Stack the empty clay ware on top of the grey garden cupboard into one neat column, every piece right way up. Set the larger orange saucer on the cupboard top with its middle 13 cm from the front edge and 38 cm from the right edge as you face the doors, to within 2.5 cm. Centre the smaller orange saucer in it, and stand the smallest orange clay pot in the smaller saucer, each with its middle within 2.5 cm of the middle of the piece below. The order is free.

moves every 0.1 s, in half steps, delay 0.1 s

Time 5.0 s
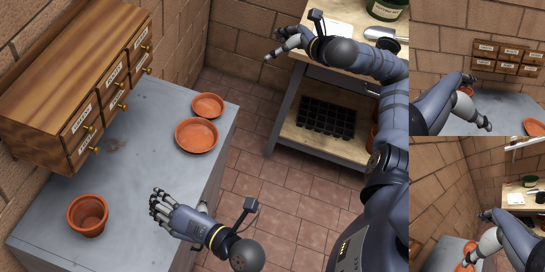C553 R561679460427564524536505593096t515488623i521606624m504606625r487607622l472604602e650690450 L503713360479559578594533501096t515512623i521394624m504394625r487393622l472396602e531751266

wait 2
Ri501500500r500489501l500498501
Ri502500500m501500500r500458494l502476507
Ri502500500m502500500r502437467l506446496
Rm502500500r503449447l507439468
Rr502477457l505461455
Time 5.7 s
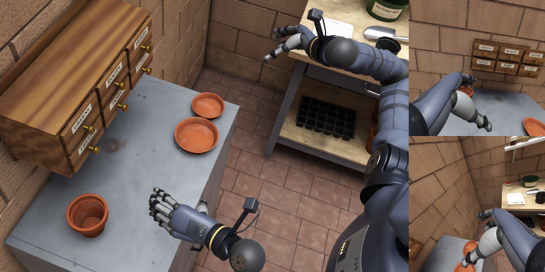C553 R561679460427564524536505593096t515488623i523605624m505606625r488550603l476563606e650690450 L503713360479559578594533501096t515512623i521394624m504394625r487393622l472396602e531751266

Rl501489465
Rr500500496l500500486 L500500500
R500500500r500500498l500502495
Rr500500498l500501497 Lt500501499i500498499
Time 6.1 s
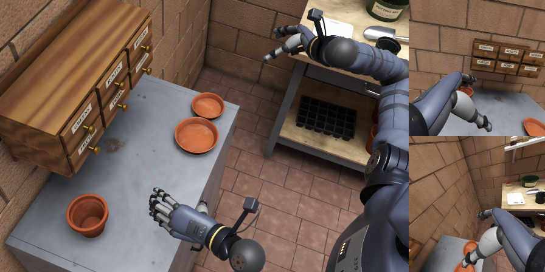C553 R561679460427564525536505593096t515488623i523606624m506606625r490540571l478538563e650690450 L503713360479559578594533501096t515512623i521394624m504394625r487393622l472396602e531751266

Rr500500498 Lt500508497i500491496m500495498r500498499
Rr500500498l501500498 Lt499515492i500484491m500490494r500492495l499495497
Rr500500498 Lt501520487i500478485m500481487r500485490l499489492
Lt501517487m500481486r500483488l498482484
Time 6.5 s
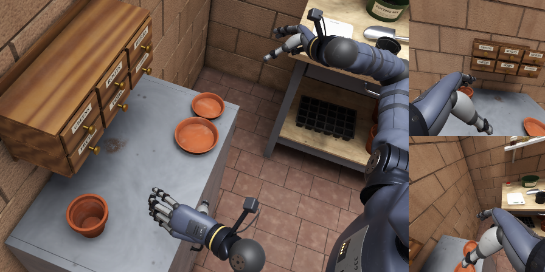C553 R561679460427564525536505593096t515488623i523606624m506606625r490540568l479539560e650690450 L503713360479559578594533501096t515523618i521385620m504387621r487388619l471393601e531751266

Rr500501499 Lt500509492i500490490m500487490l499487487
Rr500501499 Li500495494m500494494r500492494
Lt499502497r500494495l499495494
Rt500501500i501498501m500499500 Lt500501498i500499499m500499499l500498497
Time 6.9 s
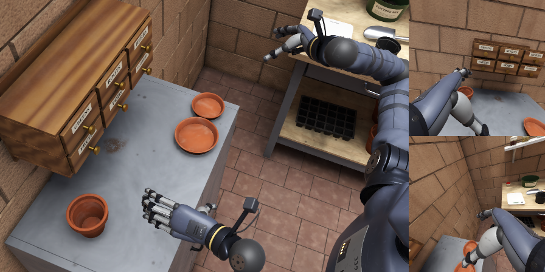C553 R561679460427564525536505593096t515488623i523606624m506606625r490540567l479539560e650690450 L503713360479559578594533501096t515535608i521371608m504371609r487373607l470378587e531751266

R492508498503494498500t500509501i500488501m500491500 Ll500498498
R482522497507486496500t500512501i500486501m500488500
R469538495509480492500t500514501i500488500m500488500
R460550496513474490500t500510500i500490499m500488500
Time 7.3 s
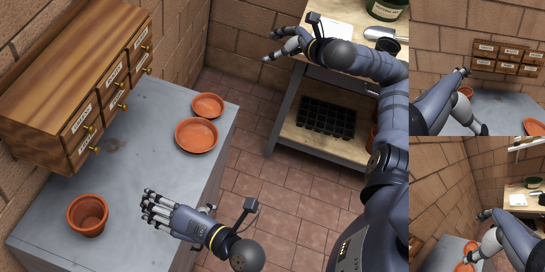C553 R558682459427564522530501596082t515497624i523593626m506596625r490540566l479539560e649694450 L503713360479559578594533501096t515536606i521370607m504370608r487369604l469375583e531751266

R458556492516470488500t500507500i500489500m500488500
R461560488519470489500t500507500i500488500m500488500
R462560487519472489500t500511500i500488500m500488500
R466560485520472491500t500511500i500488500m500488500
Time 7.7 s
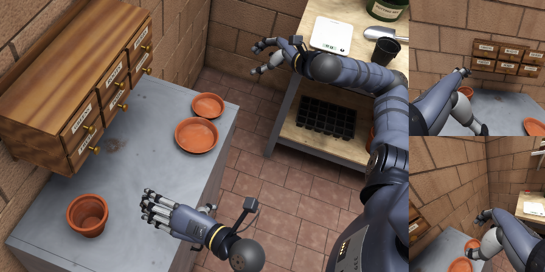C553 R549695457429569514508487599057t515508624i523579625m506582625r490540566l479539560e649704448 L503713360479559578594533501096t515536606i521370607m504370608r487369604l469375583e531751266

R468562482523474491500t500511500i500489500m500488500e512538488
R472566479523476491500t500510500i500495500m500495500e513530487
R473568478523476491500t500510500i500496500m500495500e513528487
R478568478525476492500t500505499i500496499m500496499r500500499e514530485
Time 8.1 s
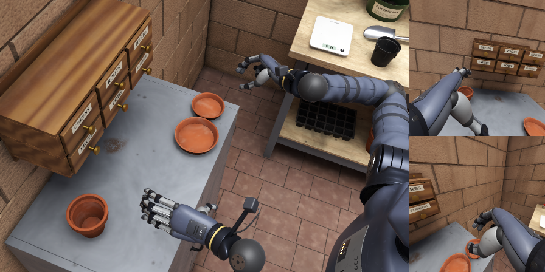C553 R543709453431572512487471595032t515522625i523568625m506570625r490540566l479539560e652711446 L503713360479559578594533501096t515536606i521370607m504370608r487369604l469375583e531751266

R481570476528478493500t502521494i499487497m500486496r500500497l500500498e517528485
R487570473529480494500t500505499i500498499m500497499r500500499l500499500e517522485
R490570471530482496500t502519494i499492498m500492497r500500498l500500499
R492572470530482496500t499491503i501507502m500506502r500500501l500500501
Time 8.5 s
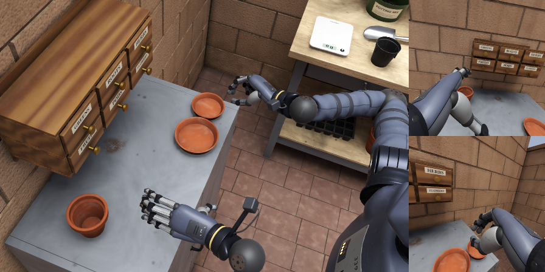C553 R539725448433572517470453583010t516535622i523560624m506561623r490540565l479539559e655717443 L503713360479559578594533501096t515536606i521370607m504370608r487369604l469375583e531751266

R493572469530482496500
R493572469531484498500e513544474
R495572468531484498500r500500501e511544471
R495572468531484498500e513546467
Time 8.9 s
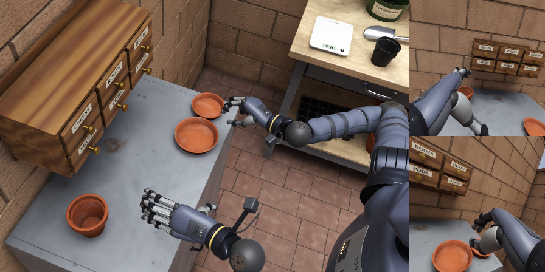C553 R538741441432569525459436565023t515528624i524566625m506566625r490540566l479539559e658726437 L503713360479559578594533501096t515536606i521370607m504370608r487369604l469375583e531751266

R494574471531484498500e511550463
R491578477530484496500e507552461
R489570485521488497500e501544467
R488552495512494500500e494532478
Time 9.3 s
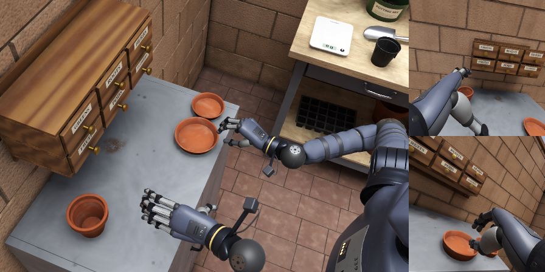C553 R536757436430564532451425544024t515527624i524566625m506566625r490540566l479539559e659737429 L503713360479559578594533501096t515536606i521370607m504370608r487369604l469375583e530751266

R489530502504496500500e493518488
R495512503502498499500e497506495
hold
R502498499
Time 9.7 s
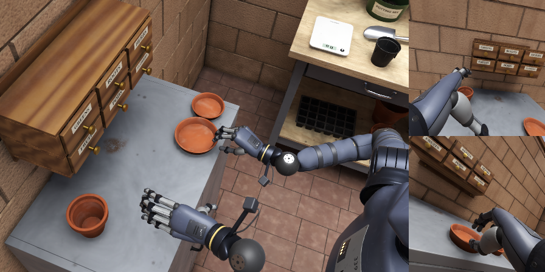C553 R534763436430563533450424540024t515527624i524566625m506566625r490540566l479539559e659740427 L503713360479559578594533501096t515536606i521370607m504370608r487369604l469375583e531751266

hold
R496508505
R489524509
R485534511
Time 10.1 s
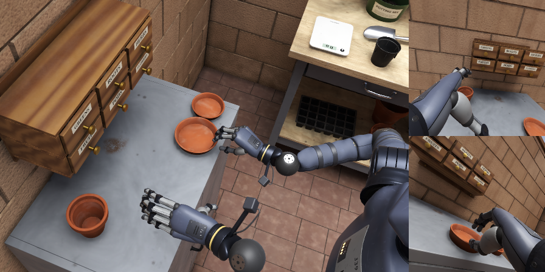C553 R534764436430563533450424541024t515527624i524566625m506566625r490540566l479539559e658741426 L503713360479559578594533501096t515536606i521370607m504370608r487369604l469375583e531751266

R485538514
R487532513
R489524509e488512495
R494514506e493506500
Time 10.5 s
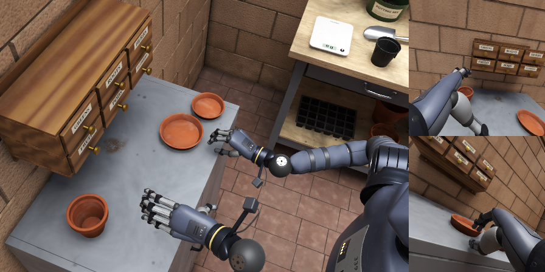C553 R531772439430563533450424541024t515527624i524566625m506566625r490540566l479539559e655746423 L503713360479559578594533501096t515536606i521370607m504370608r487369604l469375583e531751266

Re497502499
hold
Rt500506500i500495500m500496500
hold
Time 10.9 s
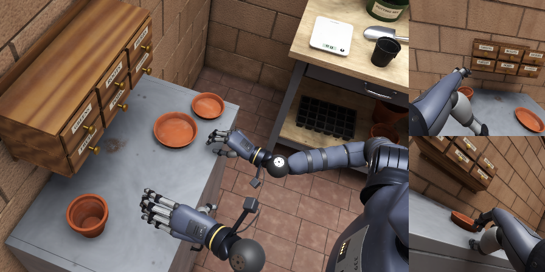C553 R530773439430563533450424541023t515528624i524566626m506566625r490540566l479539559e655746423 L503713360479559578594533501096t515536606i521370607m504370608r487369604l469375583e531751266

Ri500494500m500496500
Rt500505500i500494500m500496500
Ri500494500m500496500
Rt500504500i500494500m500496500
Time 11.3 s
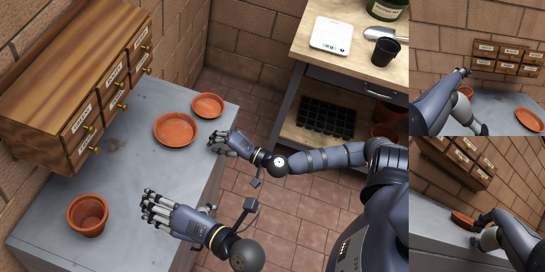C553 R530773439430563533450424541010t515535624i524558626m506561625r490540566l479539559e655746423 L503713360479559578594533501096t515536606i521370607m504370608r487369604l469375583e531751266

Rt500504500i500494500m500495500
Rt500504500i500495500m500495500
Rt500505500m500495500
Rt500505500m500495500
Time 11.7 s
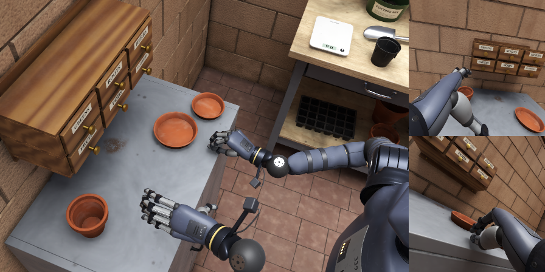C553 R530773439430563533450424541000t515539625i524552626m506555625r490540566l479539559e655746423 L503713360479559578594533501096t515536606i521370607m504370608r487369604l469375583e531751266

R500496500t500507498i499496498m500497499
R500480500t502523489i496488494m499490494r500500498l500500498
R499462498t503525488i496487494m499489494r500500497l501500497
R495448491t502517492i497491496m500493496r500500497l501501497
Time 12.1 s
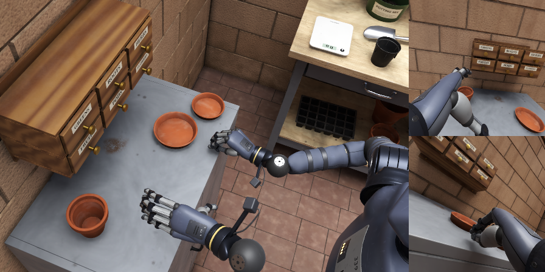C553 R530770439430563533450424541000t515545623i523550625m505551624r490540565l478539558e655744425 L503713360479559578594533501096t515536606i521370607m504370608r487369604l469375583e531751266

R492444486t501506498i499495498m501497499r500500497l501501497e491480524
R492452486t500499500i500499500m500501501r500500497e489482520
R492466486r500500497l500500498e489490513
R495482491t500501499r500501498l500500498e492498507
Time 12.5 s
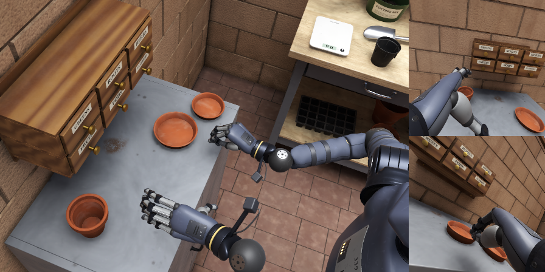C553 R528759437430563533450424541000t515543624i524551626m506551625r490540561l479540555e653740429 L503713360479559578594533501096t515536606i521370607m504370608r487369604l469375583e531751266

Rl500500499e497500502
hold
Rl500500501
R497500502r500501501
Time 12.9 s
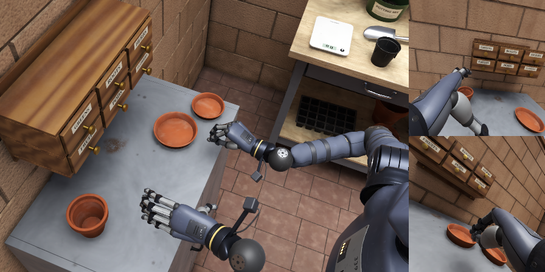C553 R528758436430563533450424541000t515543623i524550626m506552625r490541560l479540554e653740430 L503713360479559578594533501096t515536606i521370607m504370608r487369604l469375583e531751266

R483500507500498500500t501497500i500503500m500504500r500500502l500500502
R469502514500496500500t500489501i501510501m501511501r500499504l500500503
R458512520500496500500t500485501i499512500m501514501r500499505
R455518522500494500500i500513500m501511500
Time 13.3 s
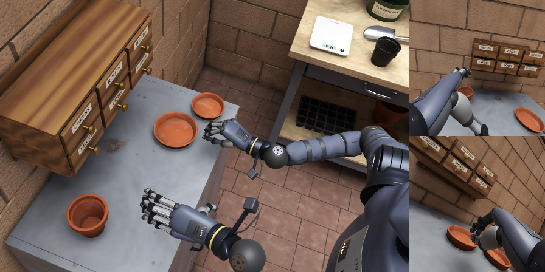C553 R522759439429563531449424539011t515534624i525558626m506561626r490540564l478540557e648743430 L503713360479559578594533501096t515536606i521370607m504370608r487369604l469375583e531751266

R464522519i499508499l500500502e471512498
R481520511
R493512504
Rl501499501
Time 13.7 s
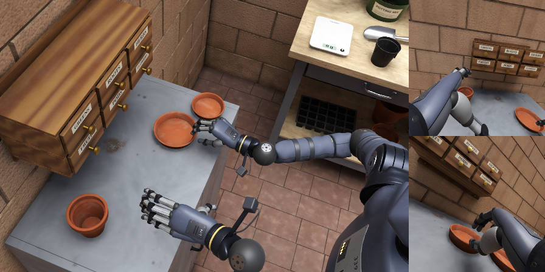C553 R517763442429563530448424538024t515528624i524566625m507567625r490540566l478540559e644745429 L503713360479559578594533501096t515536606i521370607m504370608r487369604l469375583e531751266

hold
hold
R496516505
R491530508
R484536509
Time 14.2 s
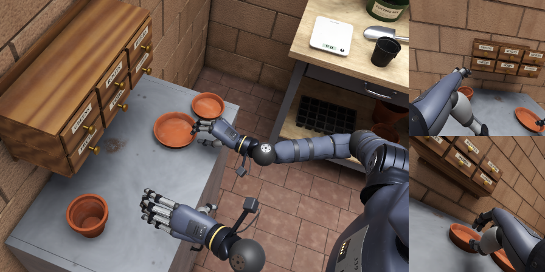C553 R516765442429563530448424539024t515527624i524566625m507567625r490540566l479539559e643747427 L503713360479559578594533501096t515536606i521370607m504370608r487369604l469375583e531751266

R484534512
R487528510
R491520505
R497510502
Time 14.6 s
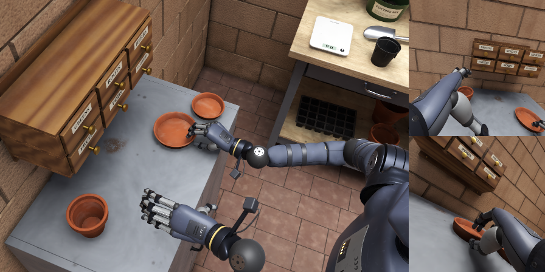C553 R513772444429563530448423538024t515527624i524566625m507567625r490540566l479539559e640751423 L503713360479559578594533501096t515536606i521370607m504370608r487369604l469375583e531751266

hold
hold
Rt500503500i500497500m500496500
R500500500t500504500i500496500m500495500
Rt500504500i500496500m500495500
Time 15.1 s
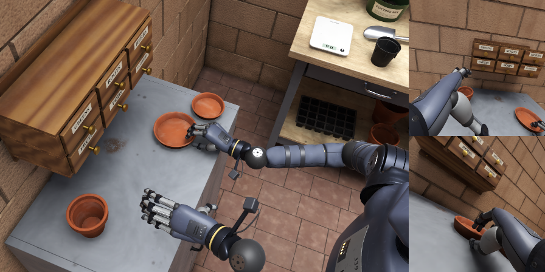C553 R513773444429563530448424539021t515529624i524565625m507565625r490540566l479539559e640751423 L503713360479559578594533501096t515536606i521370607m504370608r487369604l469375583e531751266

Rt500504500i500496500m500495500
Rt500504500i500496500m500495500
Ri500496500m500495500
Rt500504500i500496500m500495500
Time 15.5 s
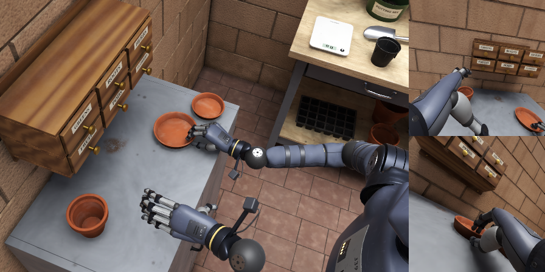C553 R513773444429563530448424539010t515534624i524560625m507558625r490540566l479539559e640751423 L503713360479559578594533501096t515536606i521370607m504370608r487369604l469375583e531751266

Rt500499500i500496500m500495500
Ri500495500m500495500
Ri500495500m500499500
Ri500495500
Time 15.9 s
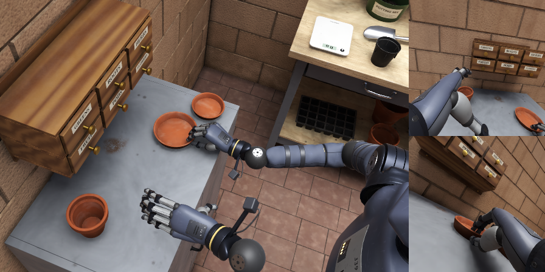C553 R513773445429563530448423538006t515533624i524555626m507554626r490540566l479539559e639751423 L503713360479559578594533501096t515536606i521370607m504370608r487369604l469375583e531751266

Rt502520493i498492496m499490494r500500499l500500499
Rt504535484i496485492m498482490r500500497l500500497
Rt504537482i495484491m498482490
R500496500t504534483i496484492m498482490r500500497l501500497
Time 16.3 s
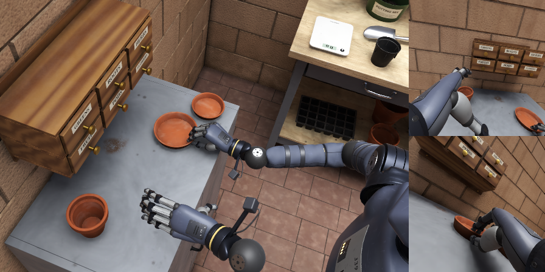C553 R513773444429563530448424539001t515537623i524553625m506553625r490540564l479539557e640751423 L503713360479559578594533501096t515536606i521370607m504370608r487369604l469375583e531751266

R500480500i498482491m498481488r500500497l501501498e500488516
R499462498t507537479i501479489m499479486l501501498e501478525
R499446491t507541475i499477488m498477485r500500497l500500498e500474528
R498438485t505544471i497474486m497477484l500500498e499474526
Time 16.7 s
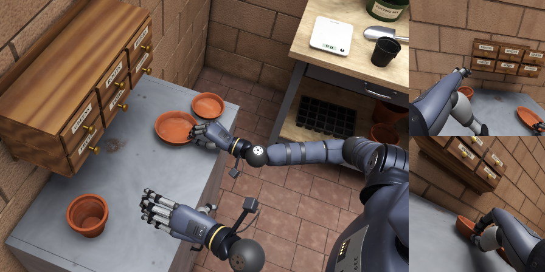C553 R512768444429564530448424539000t517538623i522554625m506551625r491540561l479540555e640747428 L503713360479559578594533501096t515536606i521370607m504370608r487369604l469375583e531751266

R499446482r500501497l500500498e498480520
R498460485i494475486l500501498e498488513
R498480489e499496505
Rt502543472r499501499l500501499
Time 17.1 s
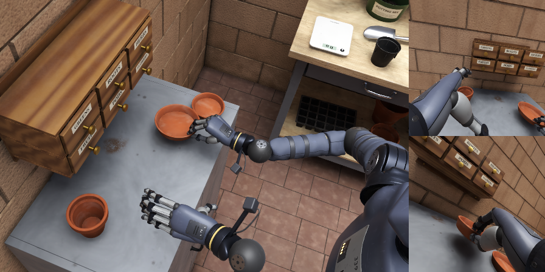C553 R512758441429564530448424539000t518539623i523554625m507551625r491541558l479541552e639744431 L503713360479559578594533501096t515536606i521370607m504370608r487369604l469375583e531751266

R502498499
hold
Rr500501499l500501499
hold
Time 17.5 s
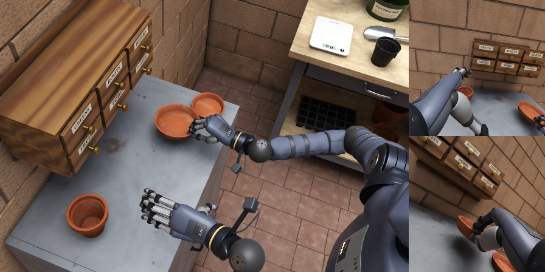C553 R512758441429564530448424539000t518539623i523554625m507551625r490542557l478541551e639744431 L503713360479559578594533501096t515536606i521370607m504370608r487369604l469375583e530751266

R500498500501500502500
R499496498
hold
Rt501543472r500501500
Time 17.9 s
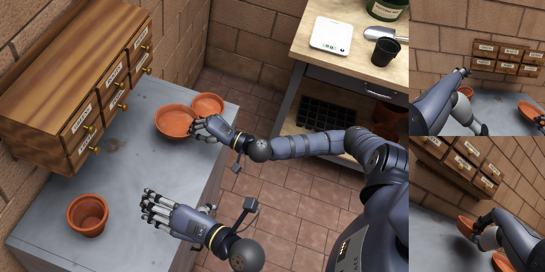C553 R512758441429563530448424539000t518539623i523554625m507551625r490542556l478542551e639744431 L503713360479559578594533501096t515536606i521370607m504370608r487369604l469375583e531751266

R502498499
hold
R500500488503496501500
R497500467503492501500
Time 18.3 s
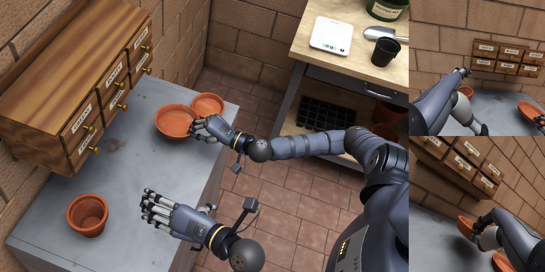C553 R512758440428563529448424538000t518539623i523554625m507551625r490543556l478542551e639744431 L503713360479559578594533501096t515536606i521370607m504370608r487369604l469375583e531751266

R493504441504488500500t500542473
R489506418507482500500e489512490
R485508404509478499500e487512489
R485506400508476498500e483516487
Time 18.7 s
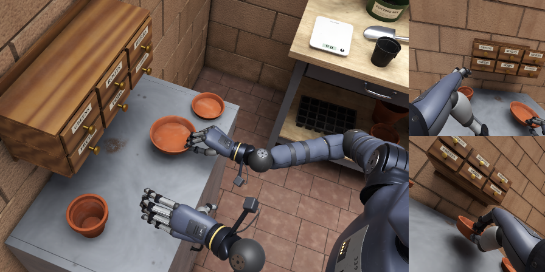C553 R510759423426563523443423528000t517539623i523554625m507551625r490543556l478542551e637747429 L503713360479559578594533501096t515536606i521370607m504370608r487369604l469375583e531751266

R488514405508478498500e484520484
R490526416506480499500e485524479
R493538441504486500500e493526472
R497548472503492501500e502526468
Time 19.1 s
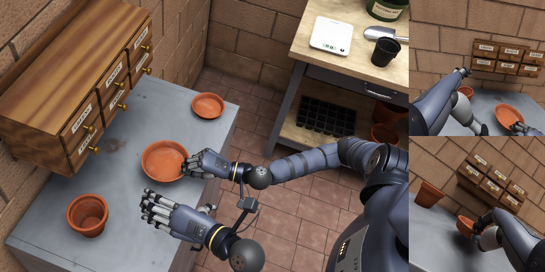C553 R507765406424563515439423516000t517539623i523554625m507551625r490543556l478542551e634752424 L503713360479559578594533501096t515536606i521370607m504370608r487369604l469375583e531751266

R500548493e508522470
R502536499t499542473m497477484e506516478
R501520502500500500500t498524489i497487494m498488493e504510486
R500508500t501500500i500499500m500499500
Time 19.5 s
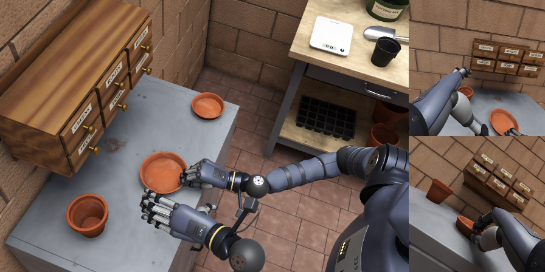C553 R507773405424564514438423515000t517539623i523554625m505552625r490543556l478542551e635755420 L503713360479559578594533501096t515536606i521370607m504370608r487369604l469375583e531751266

Rt500498500i500501500m501501500
Rt500497500i501502500m503502500
Rt499497500i500503499m501503499
Rt499494500i500505499m500509499r500499502l500499501
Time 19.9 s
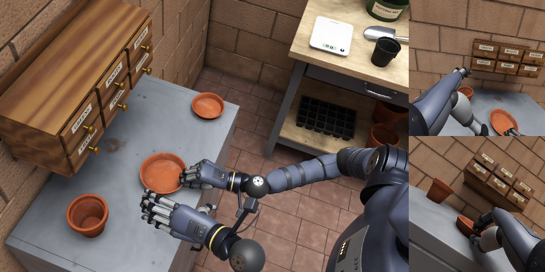C553 R507773405424564514438423515006t517535623i523558626m507555626r490543556l478542551e635756419 L503713360479559578594533501096t515536606i521370607m504370608r487369604l469375583e531751266

Rt498494501i500506499m500509499r500500504l501497503
Rt498497501i500504500m500506500r500499504l500499504
Rr500497504l500499503
Ri500500501r500498504l500499506
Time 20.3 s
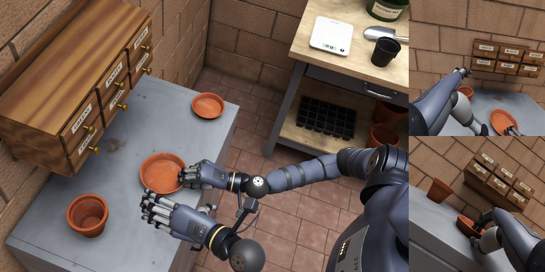C553 R507773404424564514438423515016t516532624i523563625m507563625r490541561l478540554e635756419 L503713360479559578594533501096t515536606i521370607m504370608r487369604l469375583e531751266

Rt499499501m500499500r500498504
Rt499499501r500500502
Rr500500502
Rt498498500
Rr500500502
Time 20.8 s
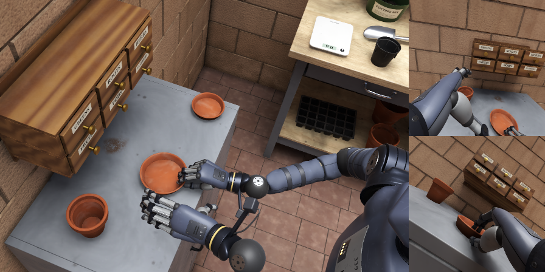C553 R507773404424564514438423515015t515532624i523563626m507562625r490540565l478539559e635756419 L503713360479559578594533501096t515536606i521370607m504370608r487369604l469375583e531751266

R499502503
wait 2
Rt499497501
hold
R502498499t499492501i500503500m500504500
R508482498
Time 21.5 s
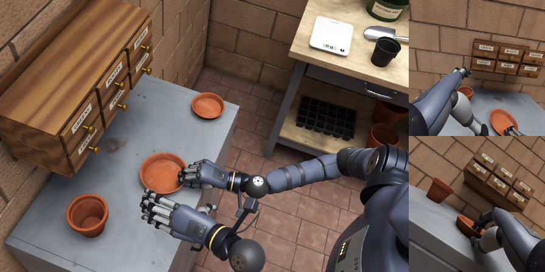C553 R507773405424564514438423515015t515532624i523563626m507562625r490540566l478539559e635755419 L503713360479559578594533501096t515536606i521370607m504370608r487369604l469375583e530751266

R518462494t500491501
R530444496500502500500t501497500
R539438507497506499500t501501499
R542454540496512500500t501503499e532460535
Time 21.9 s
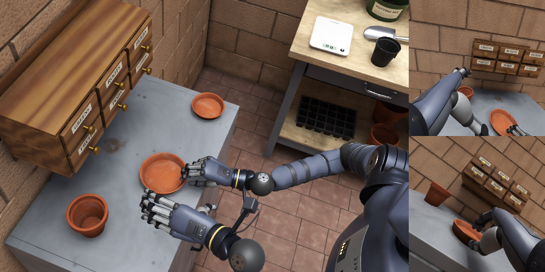C553 R512764404424564515438423516026t514524625i523566626m507566625r490540566l478539559e639750425 L503713360479559578594533501096t515536606i521370607m504370608r487369604l469375583e530751266

R543476572496518500500
R541490590495522499500
R539496593495524499500
R539496593495526499500e533464517
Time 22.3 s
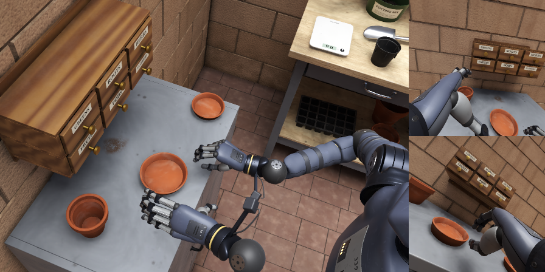C553 R521760421428565523441424528024t515527624i523566626m507566625r490540566l478539559e648742430 L503713360479559578594533500096t515536606i521370607m504370608r487369604l469375583e531751266

R540498592495526499500e530462519
R539498593495524499500e528464516
R540498595495524499500e524466514
R540498595495526499500e523466515
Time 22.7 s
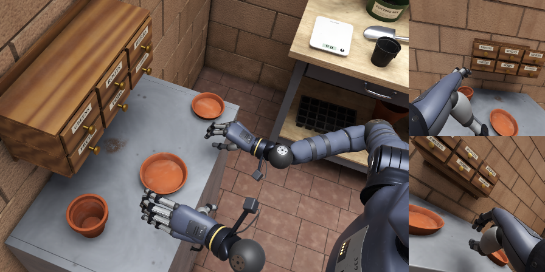C553 R530759442433567533446426541024t515527624i523566626m507566625r490540566l478539559e654734434 L503713360479559578594533501096t515536606i521370607m504370608r487369604l469375583e531751266

R538500592495524499500e517468513
R534504589496524500500e512476509
R527510582497520499500
R514520559497514499500
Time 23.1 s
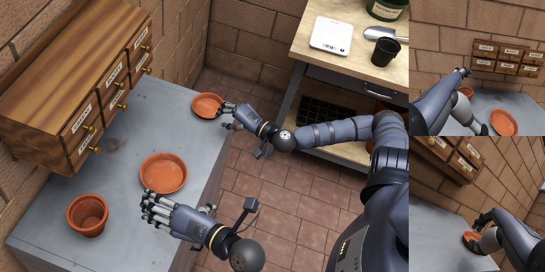C553 R538760462440569541455429553024t515527624i523566626m507566625r490540566l478539559e657728436 L503713360479559578594533501096t515536606i521370607m504370608r487369604l469375583e531751266

R502524536
R497518515
hold
hold
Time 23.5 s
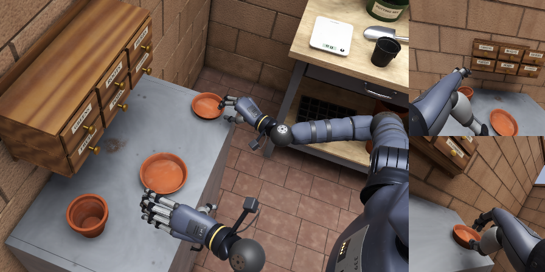C553 R539764469442569543457429556024t515527624i523566626m507566625r490540566l478539559e656731435 L503713360479559578594533501096t515536606i521370607m504370608r487369604l469375583e531751266

hold
hold
R492514507
R487530513
R485536514
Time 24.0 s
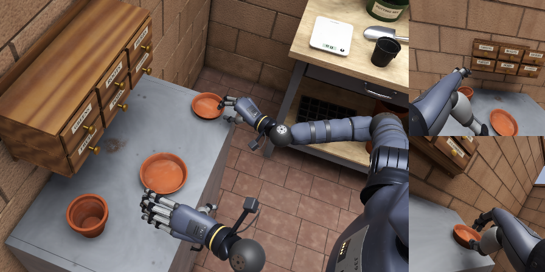C553 R538766470442569543457429556024t515527624i523566626m507566625r490540566l478539559e655734434 L503713360479559578594533501096t515536606i521370607m504370608r487369604l469375583e531751266

R487536513
R489528513
R493520509e487508498
R498510504e494500501
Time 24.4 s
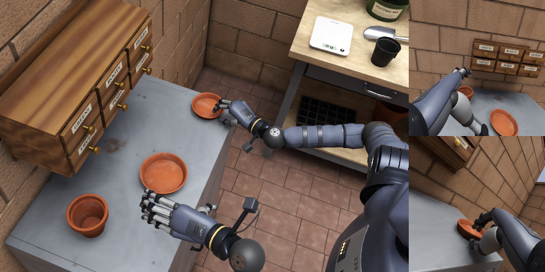C553 R535773473442569543457429556024t515527624i523566626m507566625r490540566l478539559e652738432 L503713360479559578594533501096t515536606i521370607m504370608r487369604l469375583e531751266

Re498500501
Rt499498501
Rt499501501i500495500m500496500
Rt499502501i500494500
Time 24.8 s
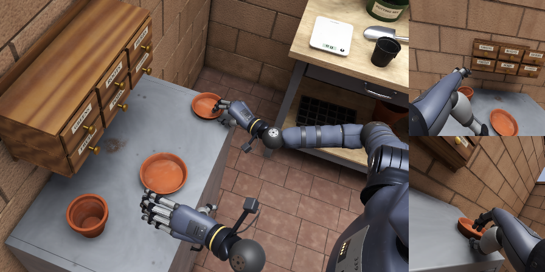C553 R535773473442569543457429556020t516530624i523565626m507565625r490540566l478539559e651738432 L503713360479559578594533501096t515536606i521370607m504370608r487369604l469375583e531751266

Rt499503500i500494499m500495500
Rt499504500i500494499m500495500
Rt500504500i500494500m500495500
Rt500504500m500495500
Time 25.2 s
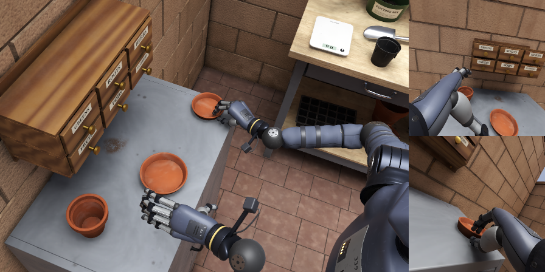C553 R535774473442569543457429556009t515534624i523557625m507559625r490540566l478539559e651738432 L503713360479559578594533501096t515536606i521370607m504370608r487369604l469375583e531751266

Rt500499500i500495500m500495500
Rt500499500i500499500m500495500
Rm500495500
Rt501512497i499494498m499496498r500500499
Rt504532486i497484493m498488492r500500498l501501498
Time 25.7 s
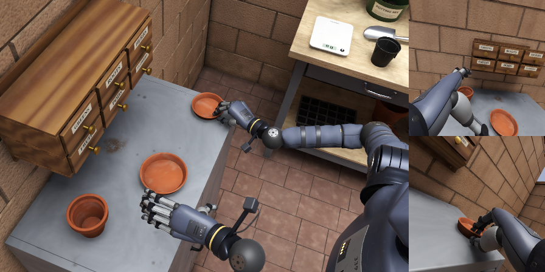C553 R535774473442569543457429556004t515534625i524554626m507553626r490540566l478539559e651738432 L503713360479559578594533501096t515536606i521370607m504370608r487369604l469375583e531751266

Rt506544475i495477488m498482487r500500497
R500496500t506543474i494477488m499481487r500500497l501501497
R499480498t507543474i493476488m500480487r500500497
R499462498t507543473i494475486m499479486r500500497l500500498
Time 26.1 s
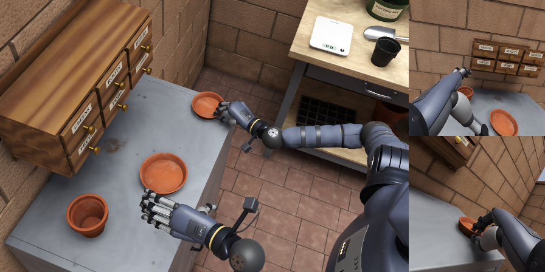C553 R535772473442569543457429556000t515538623i523553626m506553624r490540563l479540556e652737432 L503713360479559578594533501096t515536606i521370607m504370608r487369604l469375583e531751266

R496446493r500500497l500500498
R495440487t508546470i493474485m498478485r500500497l500500498
R494448485r500500497l500501498
R494464485l500501498
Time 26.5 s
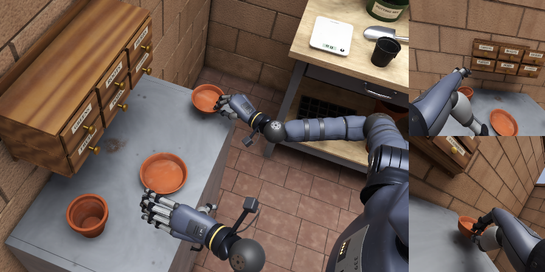C553 R534761471442569543457429556000t515538624i524552625m506552624r491540559l479540554e652731436 L503713360479559578594533501096t515536606i521370607m504370608r487369604l469375583e531751266

R497480490r500501498l500501498
R498492497
hold
Rr499501499l500501499
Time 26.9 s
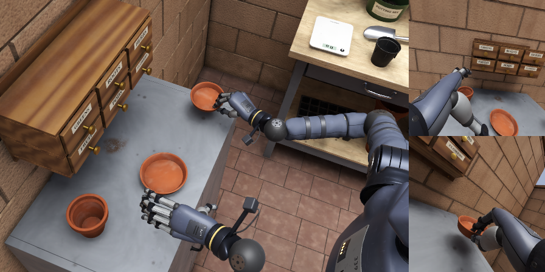C553 R533759470442569543457429556000t515538624i524552625m507552624r491541557l478541552e652731437 L503713360479559578594533501096t515536606i521370607m504370608r487369604l469375583e531751266

R500500496
R492498482500496500500e496496505
R482496462500490500500r500502499
R472496440499484498500
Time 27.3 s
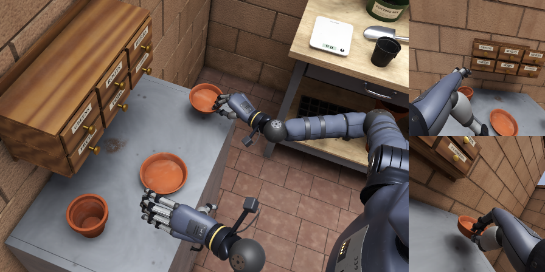C553 R531758466441570541455429554000t515538624i524552625m507552624r490542556l478542551e651730438 L503713360479559578594533501096t515536606i521370607m504370608r487369604l469375583e531751266

R462496423499480498500
R458494416499476498500
R457494411497476499500e472514500
R457494411497476499500e468514500
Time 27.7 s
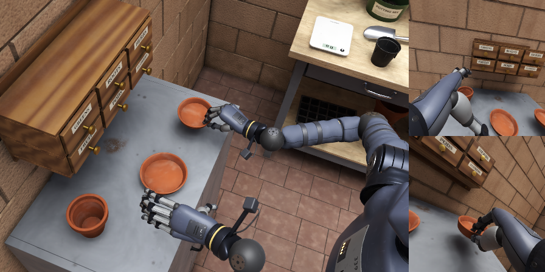C553 R522758448436571529445431547000t515538624i524552625m507552624r490543556l478542551e646734437 L503713360479559578594533501096t515536606i521370607m504370608r487369604l469375583e531751266

R456494412499476498500e466518497
R457494411499476498500e462520494
R457492411497476499500e459520494
R456492412497476499500e455520494
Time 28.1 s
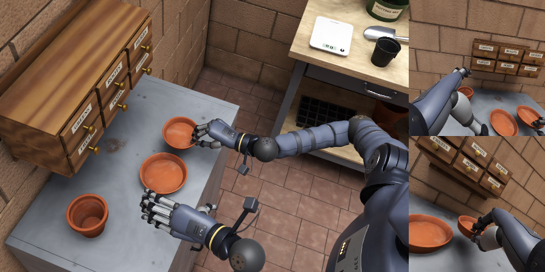C553 R512757428433572517436433538000t515538624i524552625m507552624r490543556l478542551e637739436 L503713360479559578594533501096t515536606i521370607m504370608r487369604l469375583e531751266

R457494414497476499500e453516495
R462504423495478496500
R468516438492482491500
R480534463490488487500
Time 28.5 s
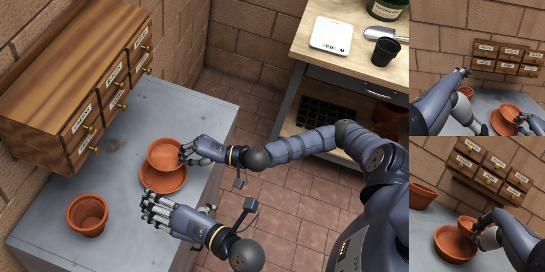C553 R504758411435575504428437529000t515538624i524552625m507552624r490543556l478542551e627742435 L503713360479559578594533501096t515536606i521370607m504370608r487369604l469375583e531751266

R492544486489494485500
R499544498490498487500
R498534501493500492500
R500526500
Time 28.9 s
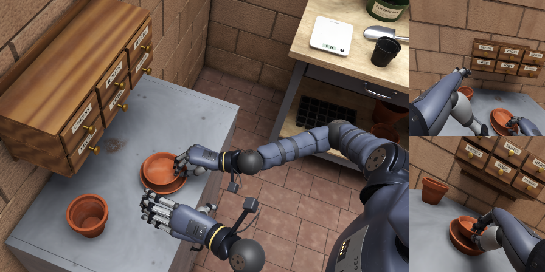C553 R503767409442581497422445531000t515538624i524552625m507552624r490543556l478542551e625742434 L503713360479559578594533501096t515536606i521370607m504370608r487369604l469375583e531751266

R502518499
R503510501
hold
R500500500
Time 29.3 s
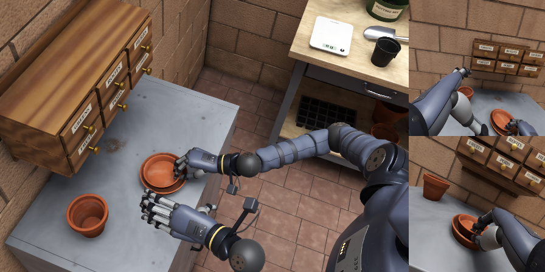C553 R503770409442581496422446532000t514538624i524552625m507552624r490543556l478542551e625743433 L503713360479559578594533501096t515536606i521370607m504370608r487369604l469375583e531751266

hold
Rt506536481i494480490m498483490 Lt500496504i500505504m500504504r500504504l501504505
R498500501t502514495i498493497m499494497 Lt500495505i500506505m500505505r500505504
R498498501t500499500i500501500m500501500 Lm500505504r500505504l501505505
R496496500t500498500i500502500m500502500 Lt500497503i500504504m500505504r500505504l501503503
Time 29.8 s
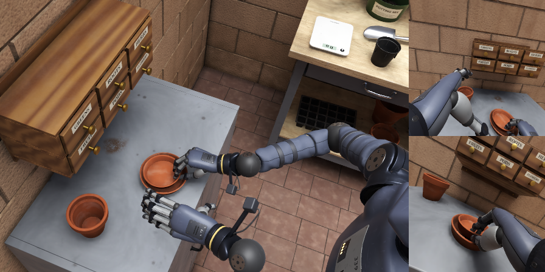C553 R503770409442581496422446532002t515536624i524553625m506554625r490543556l478542551e625743433 L503713360479559578594533501096t515532610i521375612m504374613r487374608l470379589e531751266

R496494500t500497500i500503500m500503500 Lt500498502i500503502
R497494502t500497500i500504500m500503500 Lt500497502
R497490502t500496500i499507500m500506500r500498504l501498503 L497500499t500494504i500506503m500503501
R503476501t501497500r500499504l500499503 L484510496502496496500t500499500i501500500m501500500
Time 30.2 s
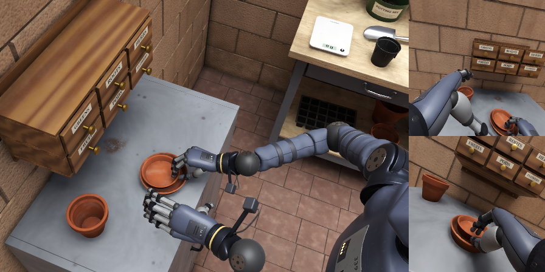C553 R502769409442581496422446532011t514531624i524558625m506558625r490542557l478542552e624743434 L503713360479559578594533501096t515528614i521379614m504378615r487377611l471381590e531751266

R511462498t501497500i500505500m500505500r500498507l501498505 L466522490503490494500t500496502i500502501m500502500
R521450500501504502500t501490500i500511500m500511500l500499502e509476520 L444534484506484490500t500502499i500497499m500499500
R529446506502508503500t500483500i500518500m500518500r500500504l500500502 L428542480509478488500
R539452523505516509500t500477500i500524500m500524500r500500502l500500502 L422548478510476485500
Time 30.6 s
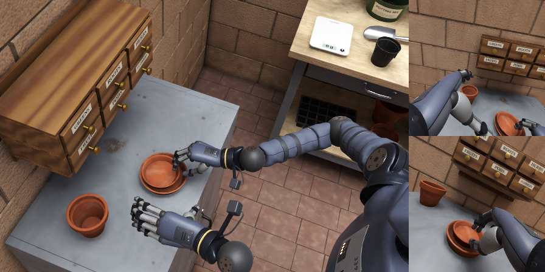C553 R506758410440580499424444534033t515522624i524571626m507570625r490540563l478540556e626738437 L492720357474557578596526513096t515527614i521378614m504378615r487377611l471381590e534754263

R548464539507524512500t500474500i500526500m500526500r500500502 L420550478510476485500e515510489
R551474547507530512500t500474499i500523500m500527500l500500502 L418552479510476485500e510506494
R548480551508530514500t500481498i500516499m500519500r500500501l500500501 L417550477508474486500e508506502
R548484551508530514500i500510498r500500501 L418550479508474486500e506506510
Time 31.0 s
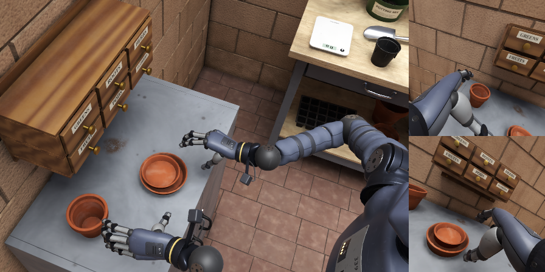C553 R516752420435574516438436544096t515491624i524602626m507603626r490540565l478540558e636738436 L473731352466556576594514531096t515529614i521378614m504378615r487377611l471381590e536756262

R548484551508530514500t500497499 L419550480510476485500
R548482551510530513500l500499501e534500491 L423550487508478486500
R548482551510530513500e530498492 L432548496507482489500
R545484550508530514500l501499501e527500491 L451536508505488492500
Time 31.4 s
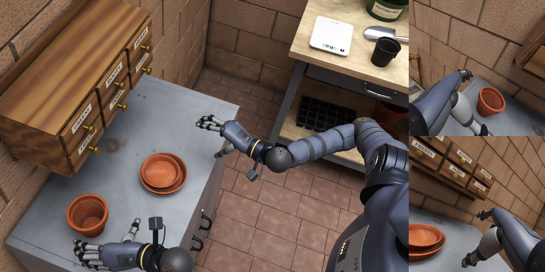C553 R527747432433566535455427552096t515488623i524606624m507606625r490540566l478539559e645738435 L456742349460554574589502546096t515529614i521378614m504378615r487377611l471381590e536756266

R544484548508530514500 L471526517501494497500
R537486539506524510500 L487512513
R525492527505516509500
R513496513505510504500
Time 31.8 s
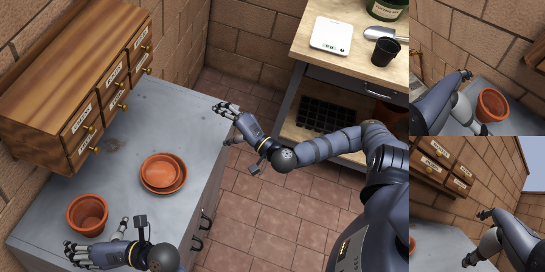C553 R535744441435558549471421555096t515488623i524606624m507606625r490540566l479539560e649738433 L452745351459555573587500549096t515529614i521378614m504378615r487377611l471381590e536755269

R505498504 L502500499
hold
hold
hold
hold
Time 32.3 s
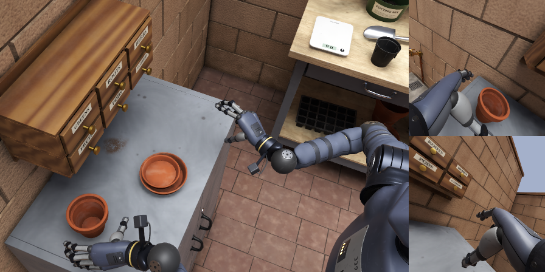C553 R535744442436557551473421554096t515488623i524606624m507606625r490540566l479539560e649739433 L452745351459555573587500549096t515529614i521378614m504378615r487377611l471381590e536755269

hold
hold
hold
hold
R500500500
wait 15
L494508513e488492500
L486518524e478482502
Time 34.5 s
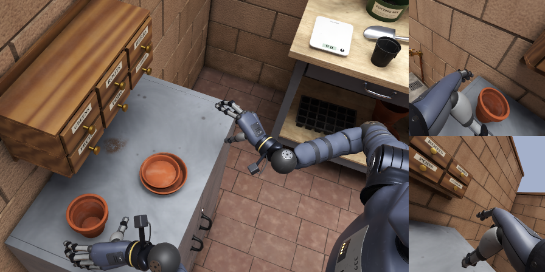C553 R535744442436557551473421554096t515488623i524606624m507606625r490540566l479539560e649739432 L452746352459555573587500549096t515529614i521378614m504378615r487377611l471381590e535755269

L482524532e475478505
L479528535e475478512
L477530539e482484525
L478530541t500496502i500506504m500505503r500504503l501502502e491488536
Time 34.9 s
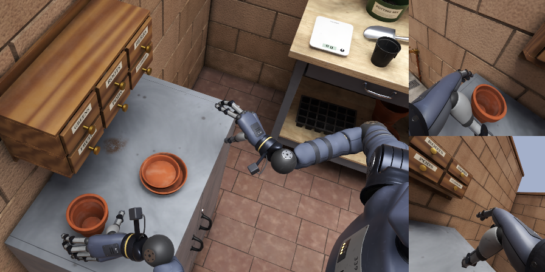C553 R535744442436557551473421554096t515488623i524606624m507606625r490540566l479539560e649739432 L447752360459555573587500549096t515529614i521378614m504378615r487377611l471381590e530751272

L480526537t500495503i500507505m500505504r500505504l501508507
L484522532i500507505m500505504r500505504
L487518526i500505503m500505503r500505504l500503503
L490514518t500499501m500504502r500504503l500502502
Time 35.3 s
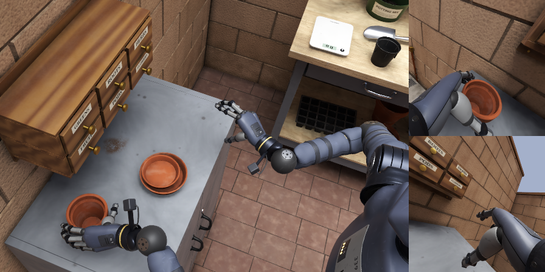C553 R535744442436557551473421554096t515488623i524606624m507606625r490540566l479539560e649739432 L443757367459555573587500549096t515524617i521386620m504384620r487383616l472388596e530749279

L494506510t500498501
Lt500496502m500501501
Li500503501r500506503l500506504
Lt500490504i500508503m500503501r500506503
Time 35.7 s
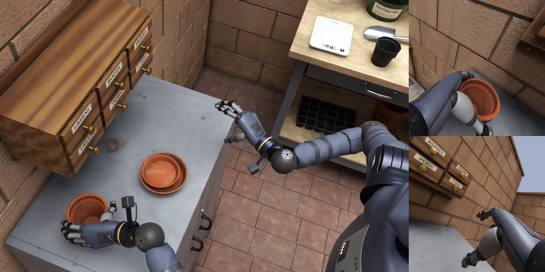C553 R535744442436557551473421554096t515488623i524606624m507606625r490540566l479539560e649739432 L443758369459555573587500549096t515520618i521387620m504386621r488387619l472390599e529748281

Lt500480505i499513504m500506501
Lt501469506i499518505m500509501
L500502500i499518505
Lt501475504i499521506m500507502r500503501l500502501
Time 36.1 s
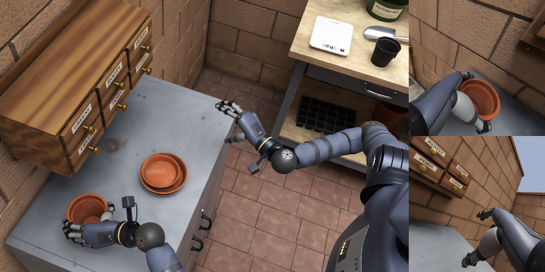C553 R535744442436557551473421554096t515488623i524606624m507606625r490540566l479539560e649739432 L443758369459555573587500549096t515511622i521390621m504393622r488392621l472394601e530748281

Lt500474503i499523506
hold
Lm500503501
hold
hold
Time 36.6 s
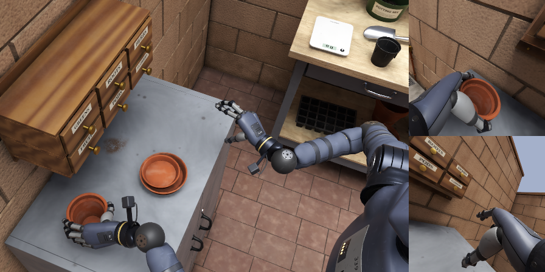C553 R535744442436557551473421554096t515488623i524606624m507606625r490540566l479539560e649739432 L443758369459555573587500549096t515510622i522390622m503395624r488394622l472396602e529748281

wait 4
Lm502504500
L499498498
L499482498t499476502i497523506
L500462500
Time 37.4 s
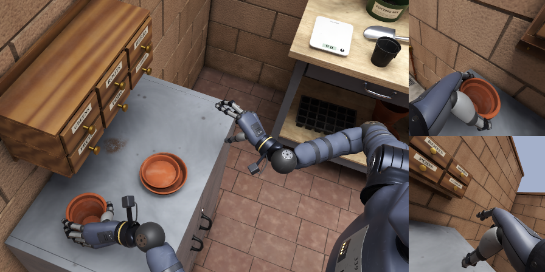C553 R535744442436557551473421554096t515488623i524606624m507606625r490540566l479539560e649739432 L443757369459555573587500549096t515509623i523388621m504394623r488394622l472396602e529748281

L506440506
L513434511e486484508
L514444512e487484510
L513464511t501480501m503507501e493490509
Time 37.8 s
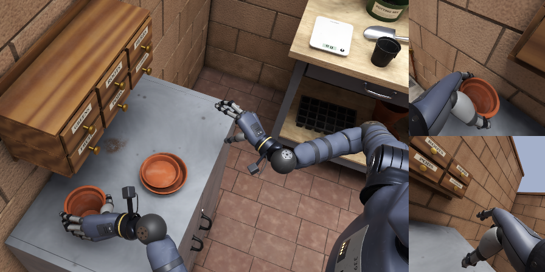C553 R535744442436557551473421554096t515488623i524606624m507606625r490540566l479539560e649739432 L445745370459555573587500549096t514507624i523386620m503393623r488394622l472396602e527745282

L507482508e497496506
L503492501i496528507e498498501
hold
hold
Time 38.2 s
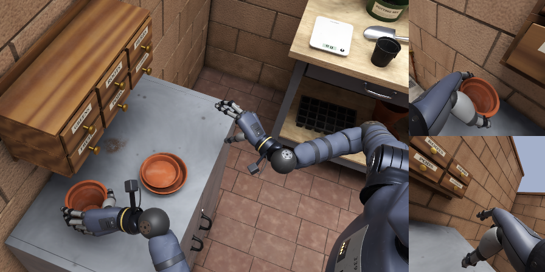C553 R535744442436557551473421554096t515488623i524606624m507606625r490540566l479539560e649739433 L445743371459555573587500549096t515507624i522386619m503392623r488394622l472396602e526744283

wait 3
Lt499482501i497529508m503509502
hold
hold
Lt498482501i496531508m504509501
hold
L509498507500502500500
L525498523500506500500
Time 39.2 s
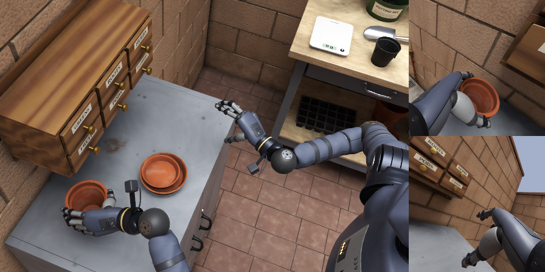C553 R535744442436557551473421554096t515488623i524606624m507606625r490540566l479539560e649739432 L446743372460555573588500548096t515507624i522385619m503392623r488394622l472396602e527745283

L547498540501510502500
L562496554501514502500t499483501i496532508
L572494564500516500500e514506524
L577494568500518500500e512504525
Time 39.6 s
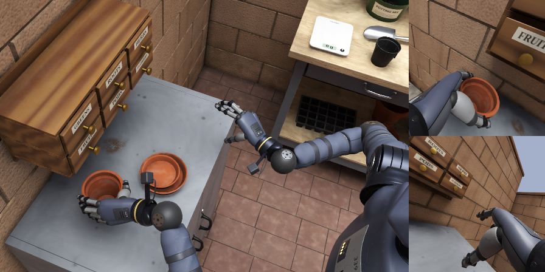C553 R535744442436557551473421554096t515488623i524606624m507606625r490540566l479539560e649739432 L459743383467554577592500539096t515507624i522385620m503392623r488394622l472396602e530746288

L578496570501518502500i496533508e513502527
L578496570503520501500e500490521
L580496569502520499500e487478517
L577496568500518500500e478468518
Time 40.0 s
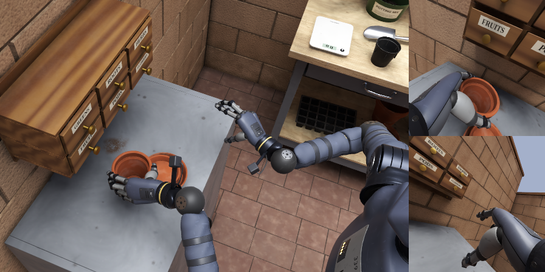C553 R535744442436557551473421554096t515488623i524606624m507606625r490540566l479539560e649739432 L476742399478553582597500526096t515507624i521386620m503392623r488394622l472396602e530744292

L572502564500518500500e473462518
L567514558500516500500i496534507m505509501e472458516
L548532542500512500500e476464510
L522546517e483478498
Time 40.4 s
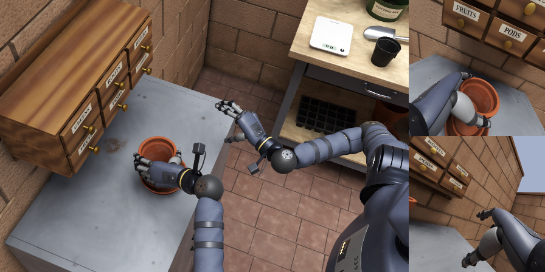C553 R535744442436557551473421554096t515488623i524606624m507606625r490540566l479539560e649739432 L490746412487553584599501515096t515507624i521387620m504392624r488394622l472396602e525736296

L503548501500502500500e494498494
L500536496e504508495
L501520497e505508497
L502506499e502502499
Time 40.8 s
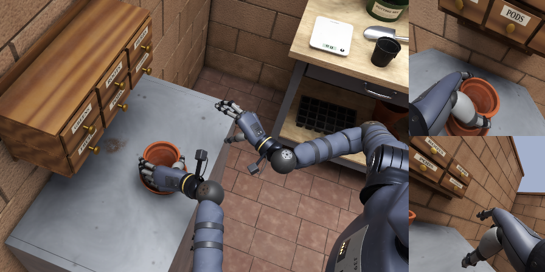C553 R535744442436557551473421554096t515488623i524606624m507606625r490540566l479539560e649739432 L491754412488553584599501514096t516507624i521387620m504393624r488394622l472396602e525737295

hold
hold
hold
hold
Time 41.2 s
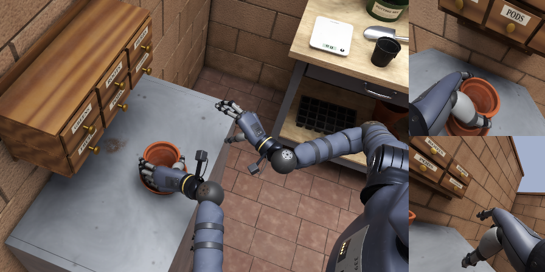C553 R535744442436557551473421554096t515488623i524606624m507606625r490540566l479539560e649739432 L491754412488553584599501514096t516508624i522387620m504393624r488394622l472396602e525737295

hold
hold
Lt496482501i497532507
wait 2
L500504500t496486502i497527507m502507501l500502501
Lt499494501i498511504m502503500l500500501
Lt501500500i499500500m500499500r500499500l500499500
Lt501501500i499498499m500497499r500498499l500497498
Lt500502500i499498498m500497498r500496498l500496497
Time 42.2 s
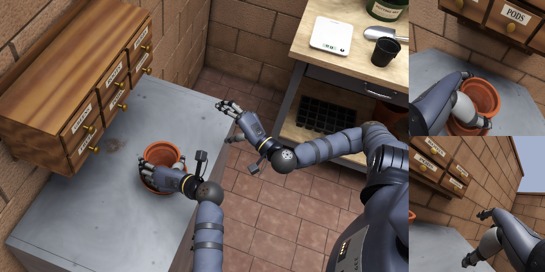C553 R535744442436557551473421554096t515488623i524606624m507606625r490540566l479539560e649739432 L491754412488553584599501514096t517510623i523384619m504391623r488393622l472395602e525737295

Lt499503499i499498498m500496497r500495498l500496497
Lt499509496i499493494m500490493r500492495l500490493
L500500500t499513493i499493494m500491495r500494496l499490493
Lt499509495i499497498m500496499l499494496
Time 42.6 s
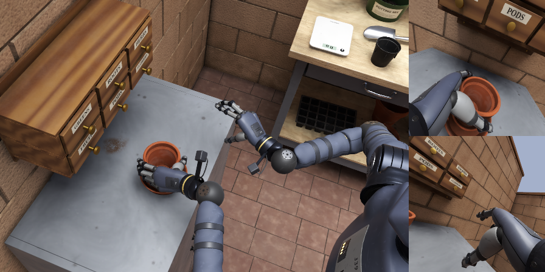C553 R535744442436557551473421554096t515488623i524606624m507606625r490540566l479539560e649739432 L491755412488553584599501514096t516519620i522378614m504383617r488386617l472388597e525737295

Lt499502498i499503502m500502503
Lt501499500i500506505
Li500507505
Lt501499500
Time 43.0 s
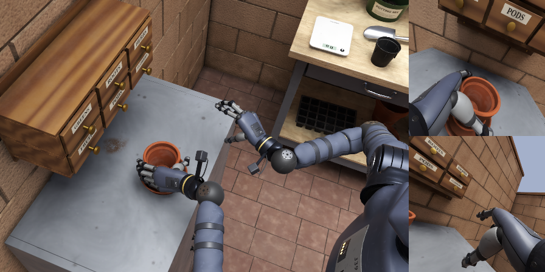C553 R535744442436557551473421554096t515488623i524606624m507606625r490540566l479539560e649739432 L491754412488553584599501514096t516522617i521382617m504384620r487384616l472387596e525737295

hold
Lt499501500i500498498m500496497r500496498l500497497
L502494492t499509496i500488490m500488491r500488491l499490490
L504486479t498514490i500484486m500487490
L504480467i500489491m500490492r500491493l498492491
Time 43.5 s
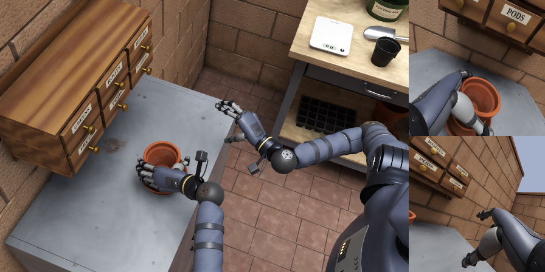C553 R535744442436557551473421554096t515488623i524606624m507606625r490540566l479539560e649739432 L491754411488553584599501514096t516527616i521377613m504377615r487377611l471381590e524737293

L504474460t499506493r500494495l499496495
L506466448t500503497m500498498e480498454
L509462437i500501501r500498498e477496441
L513460427t501501499e480496438
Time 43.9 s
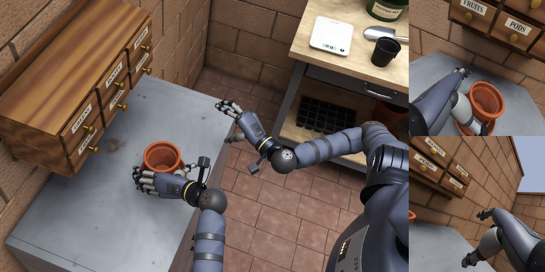C553 R535744442436557551473421554096t515488623i524606624m507606625r490540566l479539560e649739432 L492747401487553584599501514096t514536607i521370606m504370609r487369605l469375584e520737283

L515460424e482496434
L519464422e487496434
L522468422e492496435
L519476438e496498446
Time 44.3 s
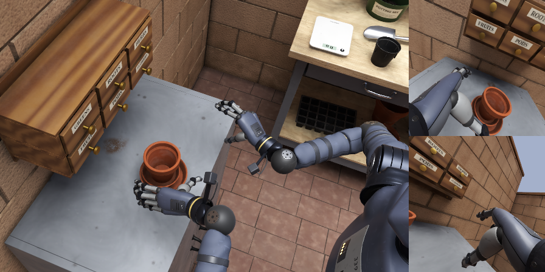C553 R535744442436557551473421554096t515488623i524606624m507606625r490540566l479539560e649739433 L496739384487553584599501514096t515536606i521370607m504370608r487369604l469375584e518736269

L514486457e498498462
L507494477
hold
L500500500
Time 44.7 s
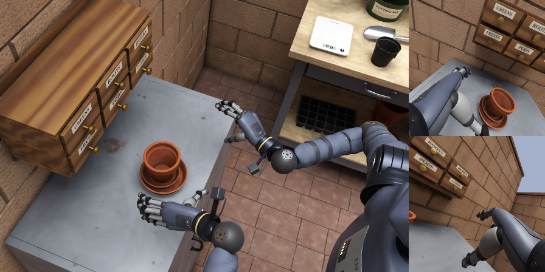C553 R535744442436557551473421554096t515488623i524606624m507606625r490540566l479539560e649739432 L499736376488553584599501514096t515536606i521370607m504370608r487369604l469375584e517736264

L500500500
hold
hold
hold
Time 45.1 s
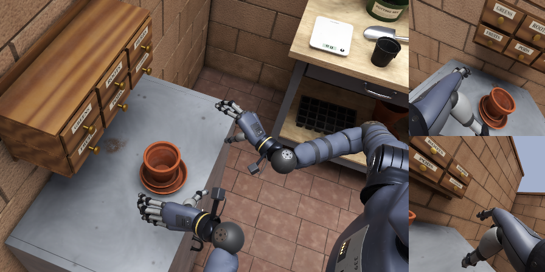C553 R535744442436557551473421554096t515488623i524606624m507606625r490540566l479539560e649739432 L499736376488553584599501514096t515536606i521370607m504370608r487369604l469375584e517736264

hold
hold
hold
hold
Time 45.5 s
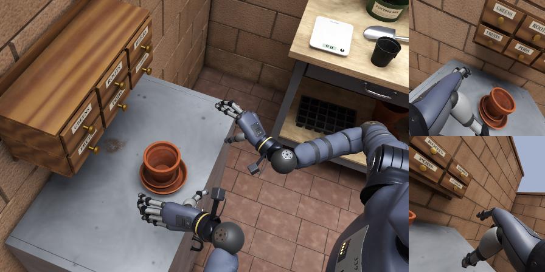C553 R535744442436557551473421554096t515488623i524606624m507606625r490540566l479539560e649739432 L499736376488553584599501514096t515536606i521370607m504370608r487369604l469375584e517736264

done
